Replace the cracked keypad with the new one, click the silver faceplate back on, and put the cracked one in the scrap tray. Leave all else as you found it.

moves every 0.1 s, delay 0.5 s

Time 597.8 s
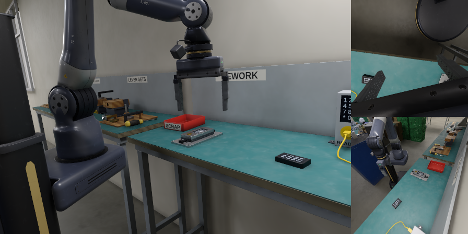C512 R514528402500600500408500538110e442431425

hold
R500501503499497500500
R499502506497492499497
R499503511495486498500
R499505515493480498497
R499507519491477498500
R499506520491475497500
R499506520491475497500
R500506520491474498496
R500506520491475498500
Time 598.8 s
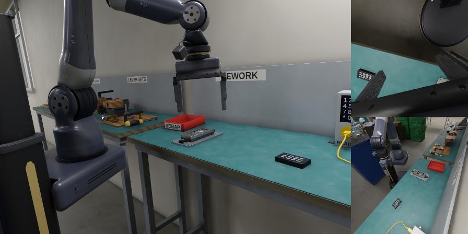C512 R514530406503600493402504520104e440431428

R500507520491475497497
R500506520491474497500
R501506521491474498500
R501506521491475498500
R501506521491475497496
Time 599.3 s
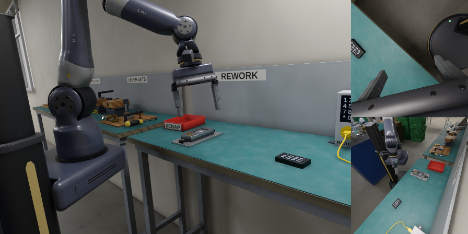C512 R514533416513597481403508476100e436430431

R501506521492474496500
R501506521494474495500
R501506521496475494500
R501506522498474493496
R501505523499474492500
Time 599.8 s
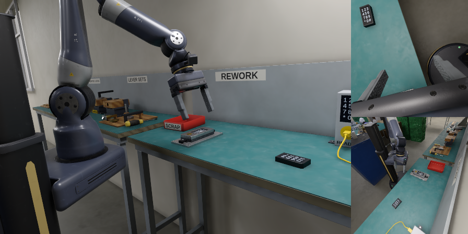C512 R514537428528592474426504433094e432429435

R501505522499474492500
R501505524499474492500
R500506525500474492495
R500506526500474492500
R500506526501474491500
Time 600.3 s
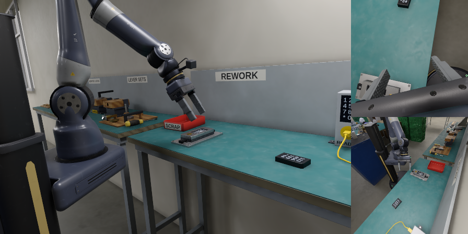C512 R515540439549586485467503406089e429428436

R499506527502474491500
R498507528502475491495
R498506528503475491500
R498505527504476491500
R498504523504480492500
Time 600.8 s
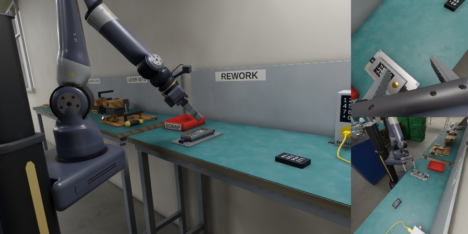C512 R515543453563577512515503401084e429428436

R498503518503486494500
R499502511503492496500
hold
R500500500500499500500
hold
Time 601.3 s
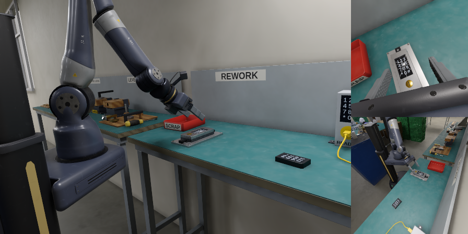C512 R514546468561564547560500420079e443431436

hold
R500501501
R503509504
R505518508
R508526512500499500500
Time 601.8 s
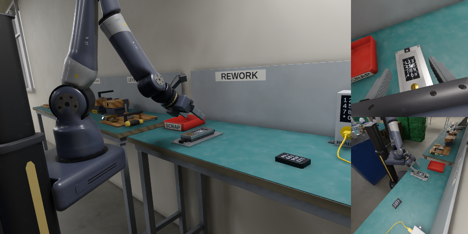C512 R513547471560561553566500425079e446433436

R508529513500498500490
R505527509
R502520504
R500510500
hold
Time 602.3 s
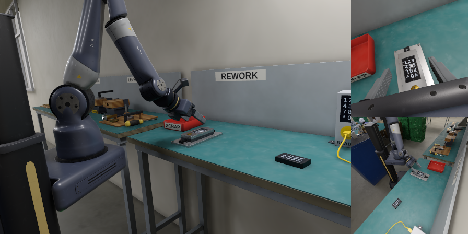C512 R515552473560561553566500425079e452435438

hold
R500500500500500500477
hold
hold
hold
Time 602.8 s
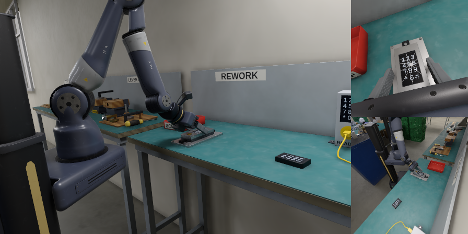C512 R517563477559561554567500426069e467443442

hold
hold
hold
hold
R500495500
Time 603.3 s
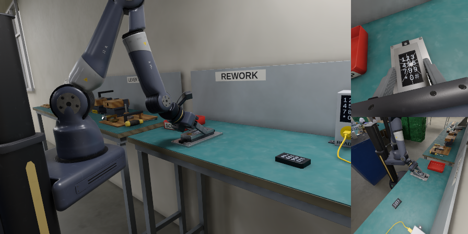C512 R517563477559561554567500426057e467443442

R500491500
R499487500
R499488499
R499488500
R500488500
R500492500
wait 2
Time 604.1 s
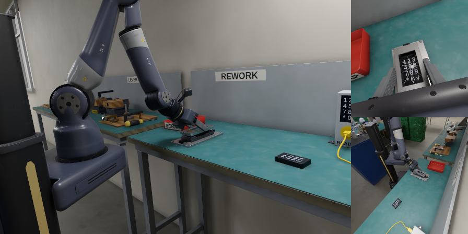C512 R517559477559561554567500426058e464441442

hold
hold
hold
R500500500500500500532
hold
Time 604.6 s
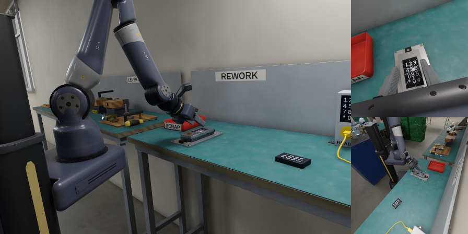C512 R517555477559561554567500426046e458438441

hold
hold
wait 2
R500503500
R500510500
R500515499500500500491
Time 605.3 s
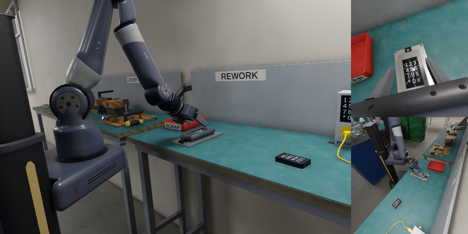C512 R517555477559561554567500426071e459438441

R500515499
R500511500
R499506500
hold
hold
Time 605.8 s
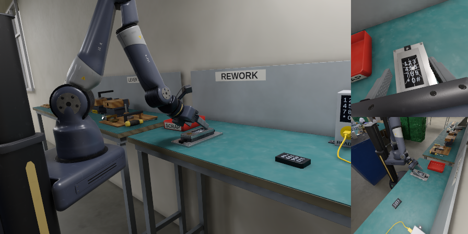C512 R517559476559561554567500426075e463441441

R500500500500500500477
hold
hold
hold
hold
hold
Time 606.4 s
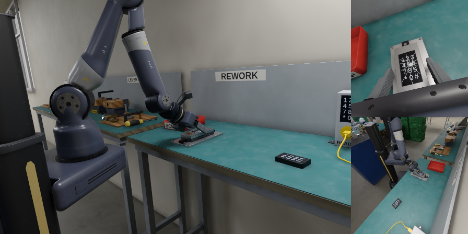C512 R517562476559561554567500426069e467443442

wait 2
R500493500
R501487499
R505483493
R512484486
R522490476
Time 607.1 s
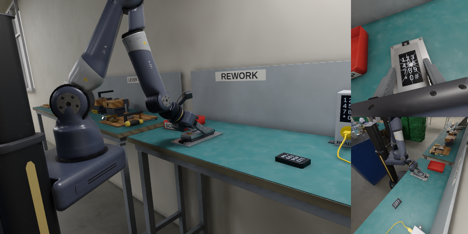C512 R517562477559561554567500426057e467443442

R530500467
R532509464
R530515466
R522520476
R513522486
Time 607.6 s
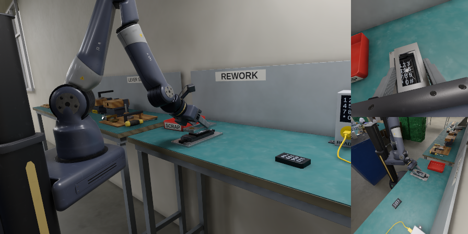C512 R521556472559560554568500426057e461439439

R505518494
R501512498
R499505500
hold
hold
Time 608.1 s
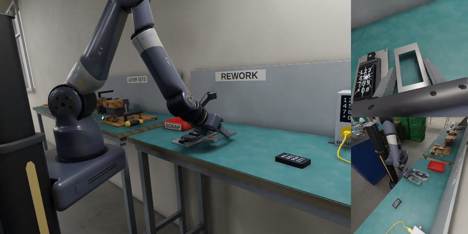C512 R535563456558561554568500426057e471446428

hold
hold
hold
R499499501
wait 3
R500500500500500500512
hold
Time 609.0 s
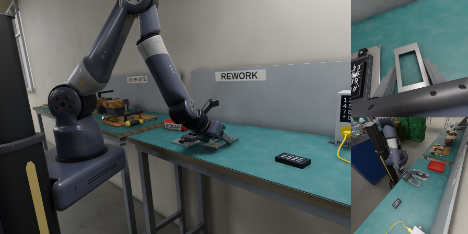C512 R536567455559561554567500426057e477450426

hold
hold
hold
hold
R499493500
R498486501
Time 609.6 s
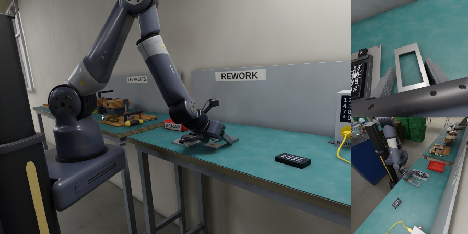C512 R536567455559561554567500426069e477450426

R495481504
R490478510500500500497
R480480522
R470486532
R466493535
R467497534
R474499526
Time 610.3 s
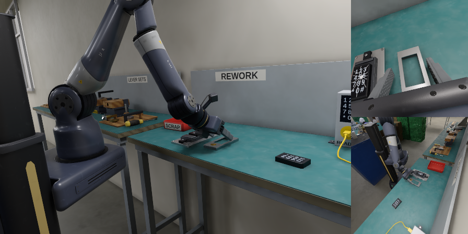C512 R535563456559561554567500426069e472447427

R482500518500500500497
R491500509
hold
hold
hold
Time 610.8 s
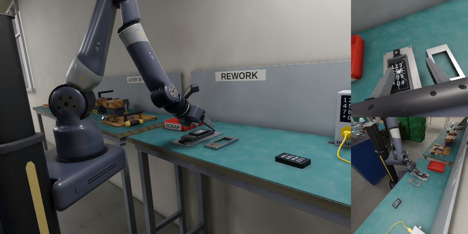C512 R519556473559561553567500426066e460439439

hold
hold
hold
hold
hold
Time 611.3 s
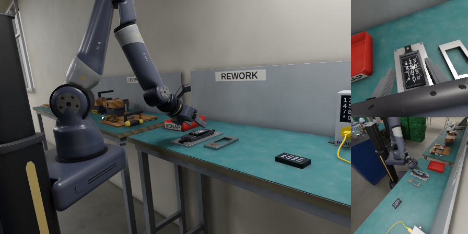C512 R516556476559561553567500426063e459438441

R501500500
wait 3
R502506502
R505512505500500500492
R506515506
R504514504
R501509501
hold
hold
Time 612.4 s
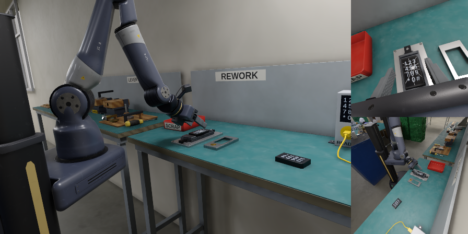C512 R517557476559561553567500426063e461439441

R500499500500500500481
hold
hold
hold
hold
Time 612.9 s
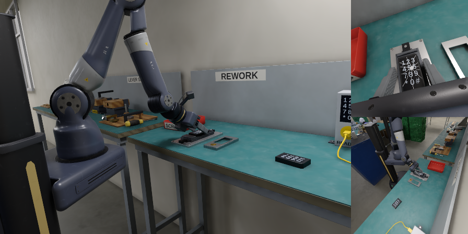C512 R519563478559561553567500426055e468444443

hold
R500493500500500500492
R500486498
R505480490
R511479481500501499500
R519483469500509500500
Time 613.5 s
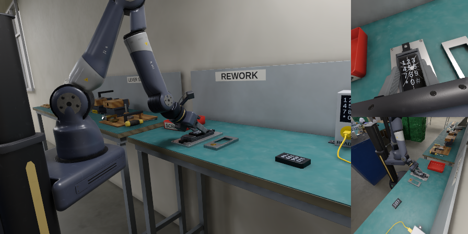C512 R519563478559561553567500426043e467444443

R527489458500517500500
R530495452500519500500
R530499450500518500500
R530500450500518500500
R530502450499518500500
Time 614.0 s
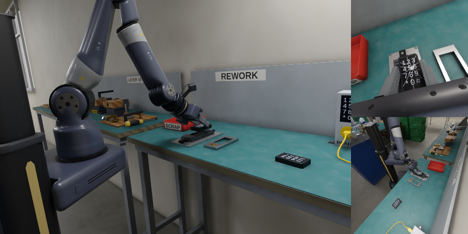C512 R522554472560560552566500425043e460439439

R528509453499517500500
R524516460500514499500
R517523472500509500500
R509526484
R504521494
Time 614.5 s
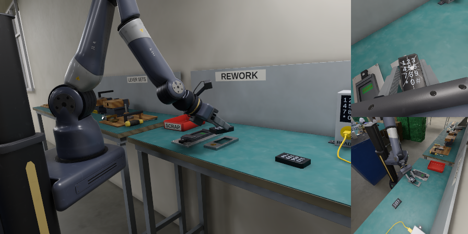C512 R538553447574561530538500407043e460439431

R501514498
R499506500
hold
hold
hold
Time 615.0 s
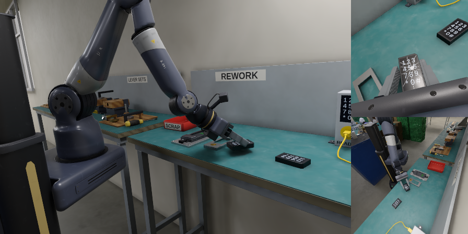C512 R548563431577561517521500402043e472447425

hold
R500499501500500500512
hold
hold
hold
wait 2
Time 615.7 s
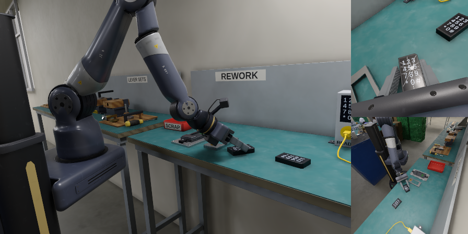C512 R548566431578561517521500402043e475449424

R499495500
R500489499
R505486496500501499500
R510486493500502499500
R513490491501505502500
R513494489502508506503
R512497488503512510500
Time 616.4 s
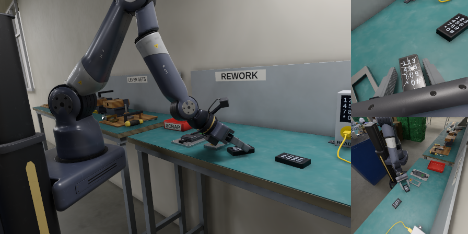C512 R548564431578561517521500402055e473448425

R510499489503515512500
R507500492502513509500
R504499495500509504500
R503499496500506503500
R503500496500506503500
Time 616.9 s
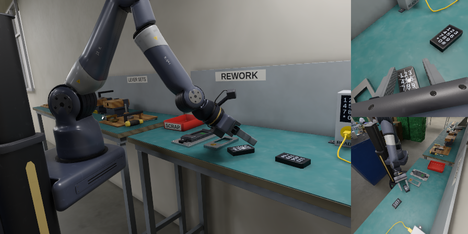C512 R553560427576563512514502401057e471446425

R502501497500506503500
R503500497500506503500
R506498493499510503500
R511498487497516503500
R514499485496520502503
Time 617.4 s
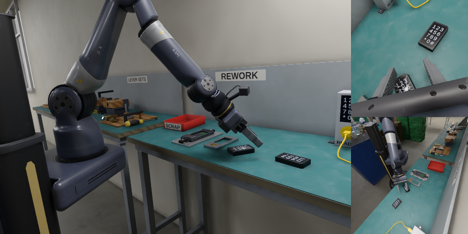C512 R557559422568574499493506400058e470445428

R516498483495522500500
R515498484495522499500
R514498485495521497500
R514498486494521495500
R513498486494520494500
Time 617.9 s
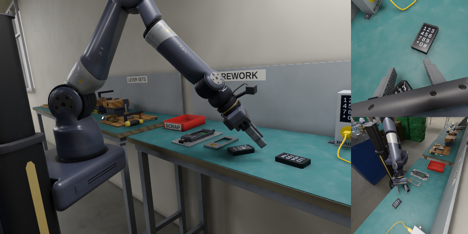C512 R560560419562578488477504403058e472446429

R512497487494519492503
R511497488494517491500
R509497491494513492500
R506498494496509494500
R503498497498506497500
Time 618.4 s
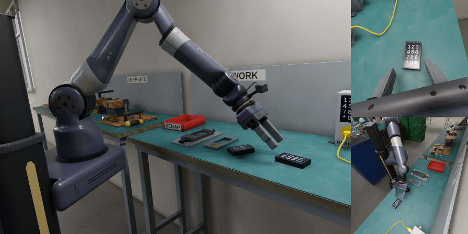C512 R568559411553573458440497420061e480453434

R500499498499502499500
hold
R499499500
hold
hold
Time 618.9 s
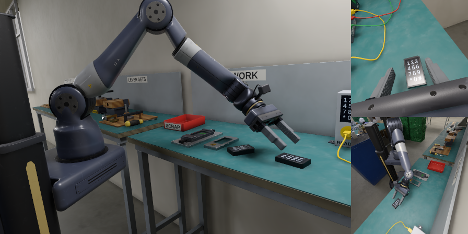C512 R574558405547561436420500440064e487461438

R500508496
R501516493500500500491
R501520494
R501518496
R500511498
hold
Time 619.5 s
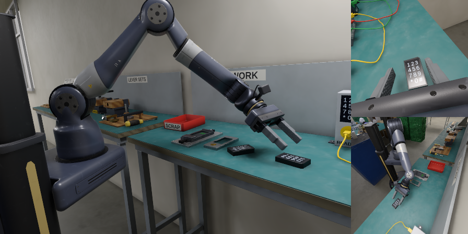C512 R574558405547560436419500441064e487461438

hold
R499499500500500500482
hold
hold
hold
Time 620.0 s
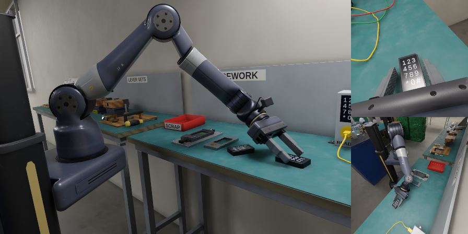C512 R575567402547561436419500441055e492467437

hold
R499499500500500500492
hold
hold
hold
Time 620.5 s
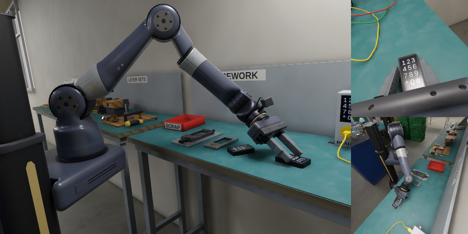C512 R575567402547561436419500441043e492467437

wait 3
R498490501
R497481503
R491471509500499501500
R486468516500496504500
R484475521501489506500
R483486524503482508500
R481495526504478508500
R479498529505476508500
R476500533505475507500
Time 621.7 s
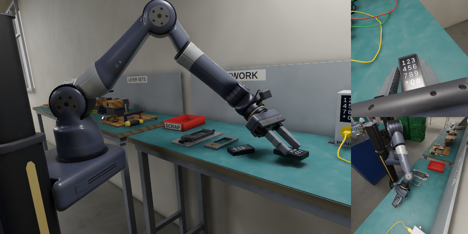C512 R573560404547561436420499441043e488462438

R474501536504475506500
R472501540504474505500
R471501540504474504500
R470501541504474503500
R472500539504475501500
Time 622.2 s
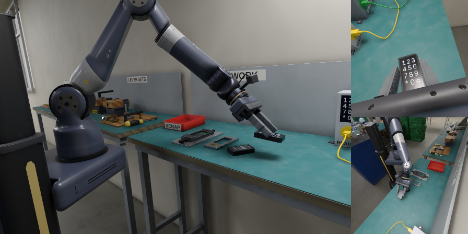C512 R564553417556570456444493417043e474448438

R480500528503482500500
R487501516502490500500
R491502510501494501500
R492502509501494501500
R494500509501494500500
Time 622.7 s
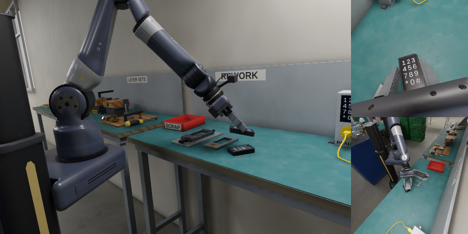C512 R548553440563577494493497400043e459438438

R494499509501494499500
R493500509501494499500
R493500509501495499500
R492500510501494499500
R484499521502488498500
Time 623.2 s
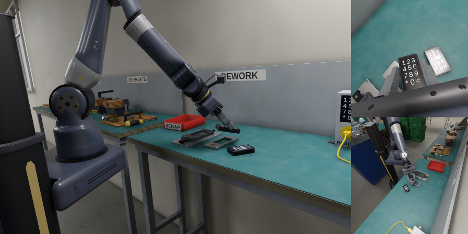C512 R541553448563578508512500401043e457437438

R474499533504480496500
R471500538505476494500
R473500536506475493500
R475503534506478494500
R475508532505482495500
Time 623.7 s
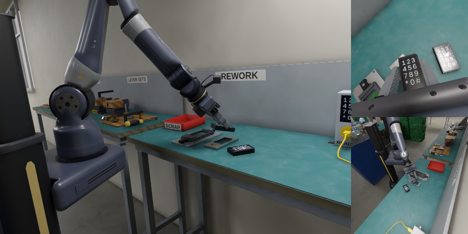C512 R537553454562577517524502403043e454436438

R480513524503488497500
R487515514501493500500
R494511506
R498504502
hold
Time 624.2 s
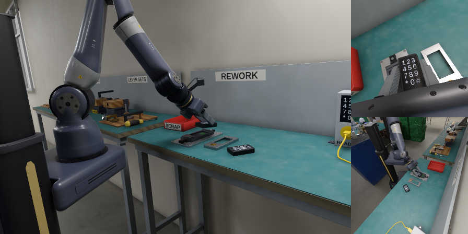C512 R523553473557567548560505420043e456437440

hold
hold
R500502500
R499504500
R499504500
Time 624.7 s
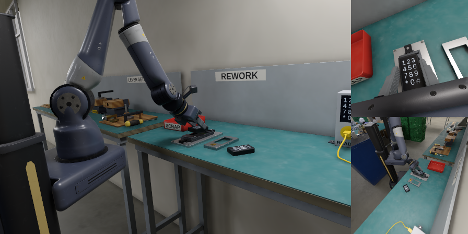C512 R518558478553566554567506426043e460439441

R500504500
R501503499
R502501498
R502501499499500498500
R502502501497500496500
R500503502498500495500
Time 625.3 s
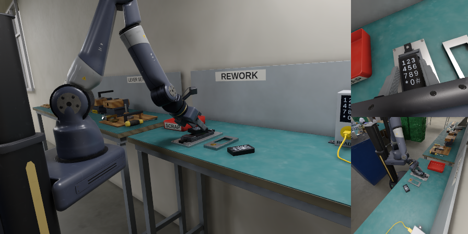C512 R518560478553566553567506426043e462440442

R499503501500500495500
R499503500502500496500
R499502499502500497500
hold
R499500500501500499500
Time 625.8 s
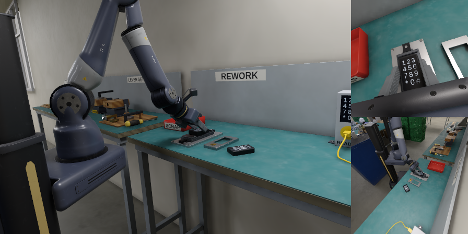C512 R519561478555565552567503426043e463441443

hold
R499500500
R499500500500500500512
hold
hold
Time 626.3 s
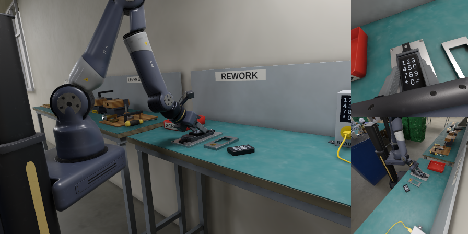C512 R519563478559561553567500426043e467444443

hold
hold
hold
R500493499
R501487498
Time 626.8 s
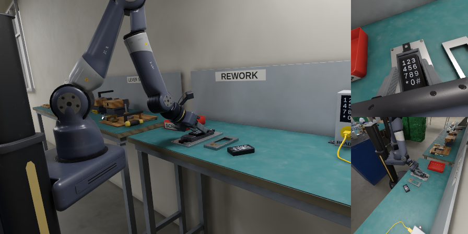C512 R518563478559560553567500426054e468444443

R505484490
R511486481500500500513
R517490470
R522496462500500500521
R524502459
R522506462
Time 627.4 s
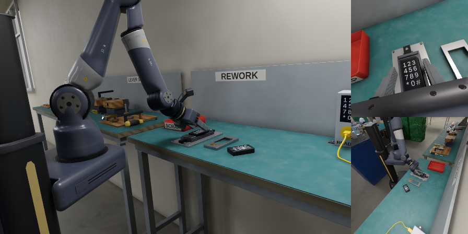C512 R519559478559560554567500426055e465442442

R516509472
R509510483
R504507492
hold
R500500500
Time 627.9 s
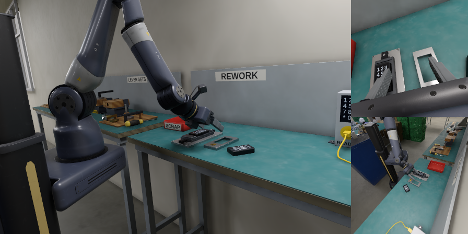C512 R531557457559560554568500426079e466442428

hold
hold
hold
R504506505
R508513508500500501491
R507517507
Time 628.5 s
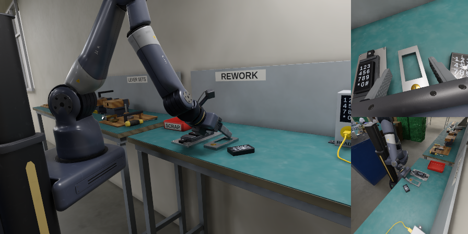C512 R533560453559560554567500426079e469445425

R504516504
R501510502
hold
hold
R499500500500500500477
hold
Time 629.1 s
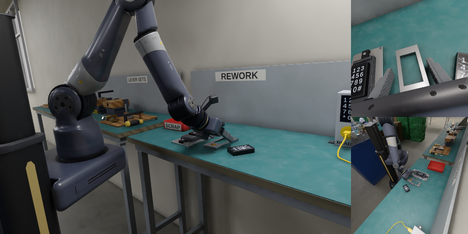C512 R536567455559561554567500426070e476450426

hold
R500499500
hold
hold
R499491500
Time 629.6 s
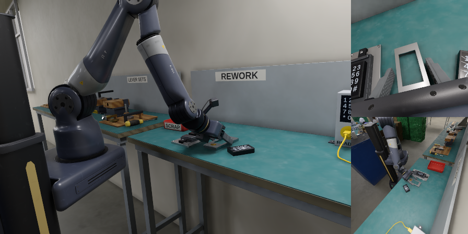C512 R536568455559561554567500426058e477451426

R498482502
R491474508
R484470517
R475477527
R469488535
R469498535
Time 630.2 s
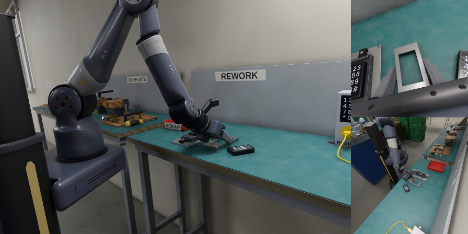C512 R536565455559561554567501426057e474448427

R472505531
R480511522
R488513513
R495508505
hold
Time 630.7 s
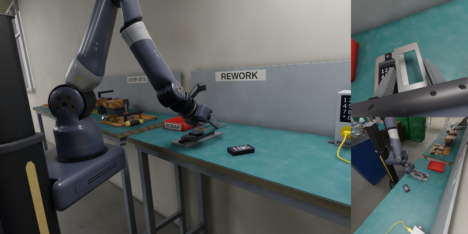C512 R526555466559561553567500426057e462439434

R499500499
hold
hold
R500502500
R500505500
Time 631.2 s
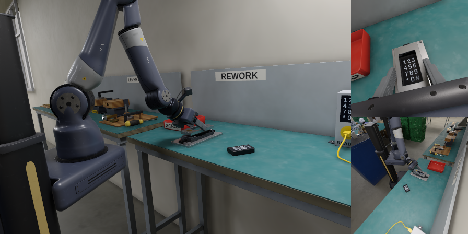C512 R517559477559561554567500426057e463441441

R500506500
R499506500
R500506500
R500506500500500501500
R499507500499500502500
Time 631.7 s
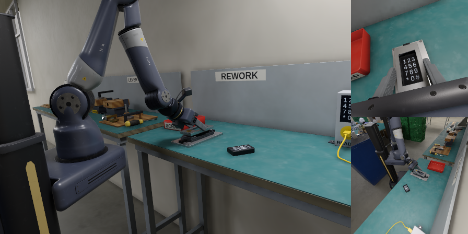C512 R517560476559561554567500426057e465442442

R499510500
hold
hold
R499505500
R499501500499500501500
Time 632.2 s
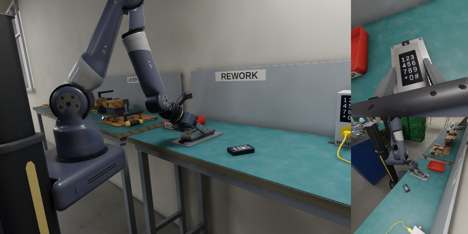C512 R517562477559560554567501426057e467443442

R499499500
R499498500
hold
hold
R500499500500500500512
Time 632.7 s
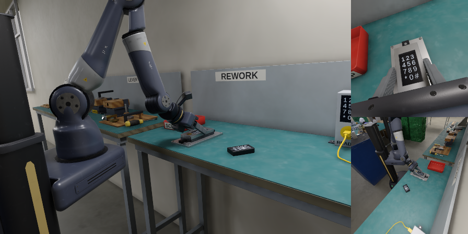C512 R517563476559560554567500426058e467443442

hold
R499500500
hold
hold
hold
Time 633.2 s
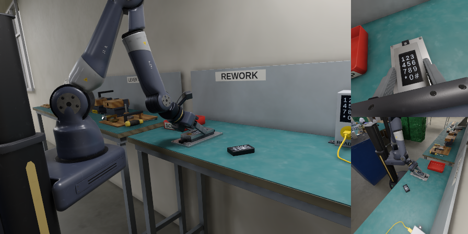C512 R517563476559561554567500426057e467443442

hold
hold
R500500499
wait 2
R500500500
hold
R500499500
R500494500
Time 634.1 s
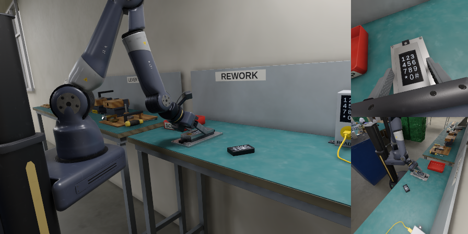C512 R517563476559561554567500426069e467443442

R501488498
R505485491
R511485481500501500497
R518490469500509501497
R523495461499516502500
R526499456498518502500
R528501453498518501500
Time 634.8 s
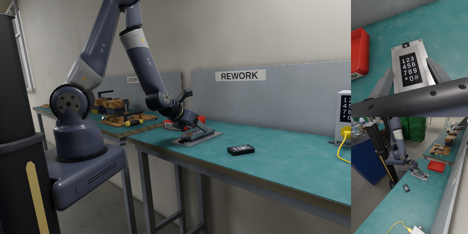C512 R517559476558561554567500426069e464441441

R527502453499517501500
R527502453499517502500
R525502456499517502500
R521503461498515501500
R516504471499510501497
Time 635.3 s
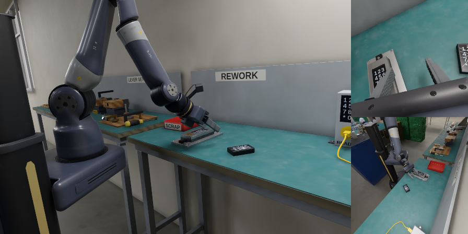C512 R529556457567563539550501413066e460439434

R511505481
R506503490
hold
hold
R499500501
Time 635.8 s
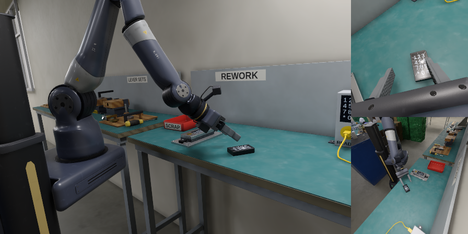C512 R542558434574565518523500403066e464441428

hold
hold
hold
hold
hold
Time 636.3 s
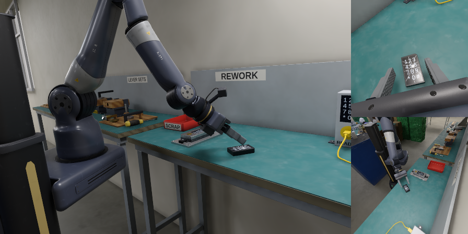C512 R544559430574566516521501402063e466443425

R500499501
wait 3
R505507501
R510514502499500500492
R509518502
R505516501
R502510500
hold
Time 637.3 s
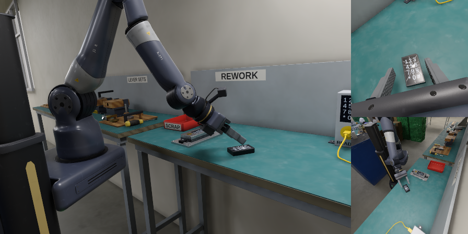C512 R544559430574566516521500402063e466443426

hold
R499499500500500499481
hold
hold
hold
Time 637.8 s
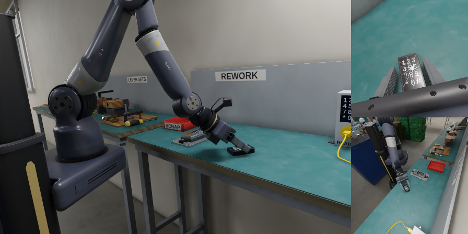C512 R548567431573566516521500402055e474448425

hold
R499500500500500500492
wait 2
R499492501
R499483502
R496472509
R492467519500499500500
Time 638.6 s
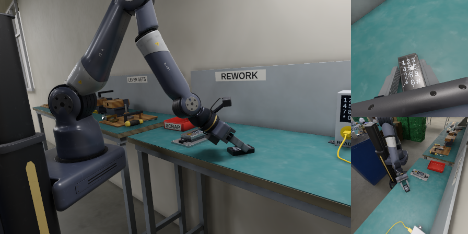C512 R548566431574565516521499402043e474448425

R488473531500493500500
R485482541500486500500
R483491547500483500500
R482497550501483500500
R480500551501484500500
R480500552500484500500
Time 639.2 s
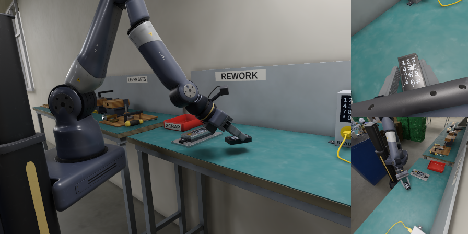C512 R546556435574566516522499402043e465442429

R480500551500485500500
R480500551501485500500
R480500550501485500500
R480500550500485500500
R480499551500485500500
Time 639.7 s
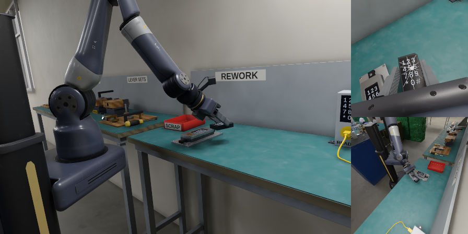C512 R537551460566566536548500412043e458438436

R479499551500485500500
R479500550500485500500
R480500549501485500500
R479499550501484500500
R479499549500483500500
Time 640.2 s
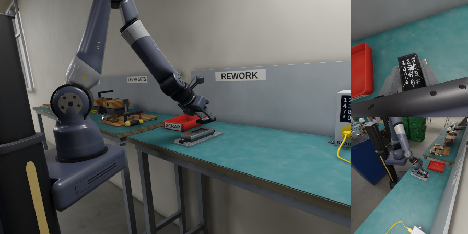C512 R525551490553566554572499431043e456438447

R481500545500483500500
R483501539501486500500
R487503530501492500500
R491504521
R496503510500499500500
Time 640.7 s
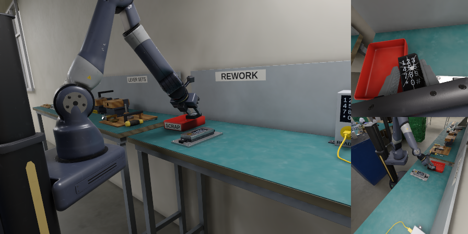C512 R515551514537566566587500451043e455439455

hold
hold
hold
hold
hold
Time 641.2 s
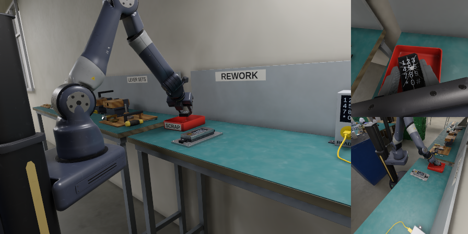C512 R506553534524565572595500469043e456443464

R500499498
hold
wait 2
R499508499
R498517498
R497522498
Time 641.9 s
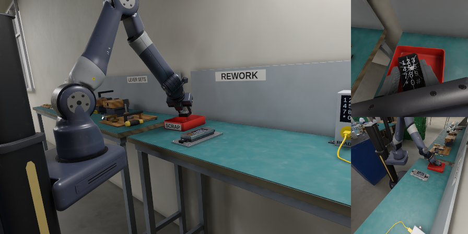C512 R506553534523566572595500470043e457443464

R497522498
R498517498
R499511498
R499505499
hold
hold
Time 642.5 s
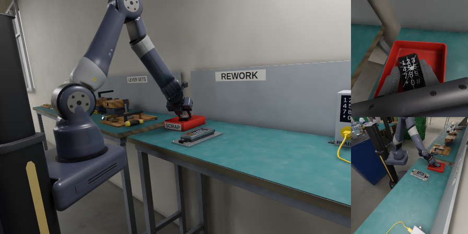C512 R506559533523566572595499470043e460446466

hold
R500499500500500500512
hold
hold
hold
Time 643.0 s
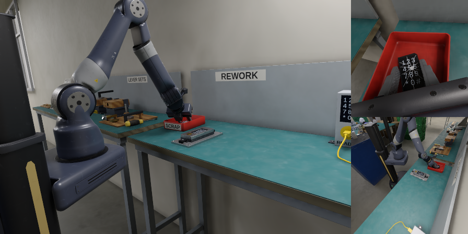C512 R505565533523566572595499469043e463449469

R500497499
R500491499
R499485499
R499479499
R499472497500500500503
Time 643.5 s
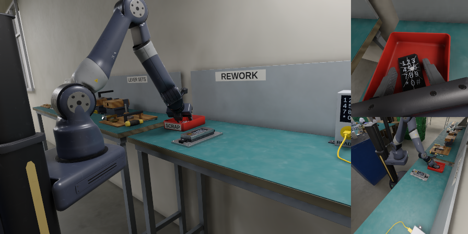C512 R505565533523566572595499470055e463449469

R497465491
R494463483500500500509
R492469476
R492476477501500500504
R494484482
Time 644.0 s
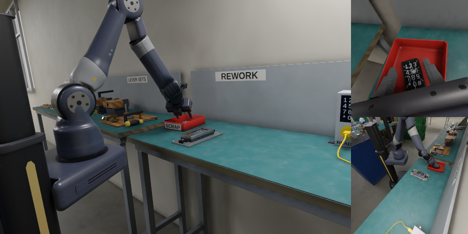C512 R505558533523566572595499470055e460445466

R496491489500500500500
R498496495
hold
hold
hold
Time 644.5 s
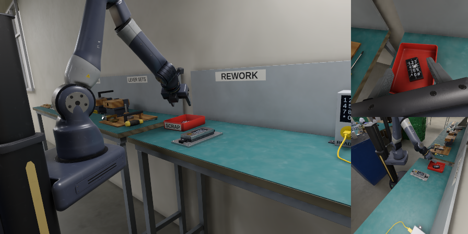C512 R501541522523565572595500469071e445434452

hold
hold
R500500501
hold
hold
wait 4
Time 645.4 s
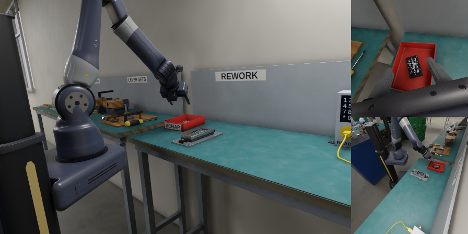C512 R501540521523565572595500469071e444434451

hold
hold
hold
hold
hold
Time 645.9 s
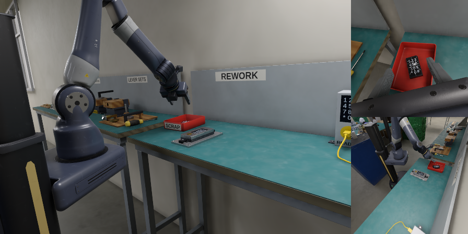C512 R501540521523565572595500469071e444434451

hold
hold
hold
hold
hold
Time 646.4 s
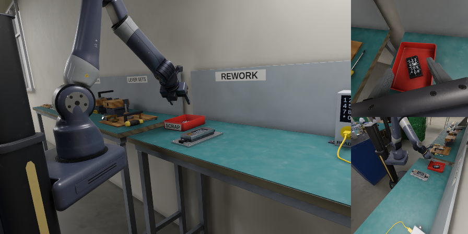C512 R501540521523565572595500469071e444434451

done
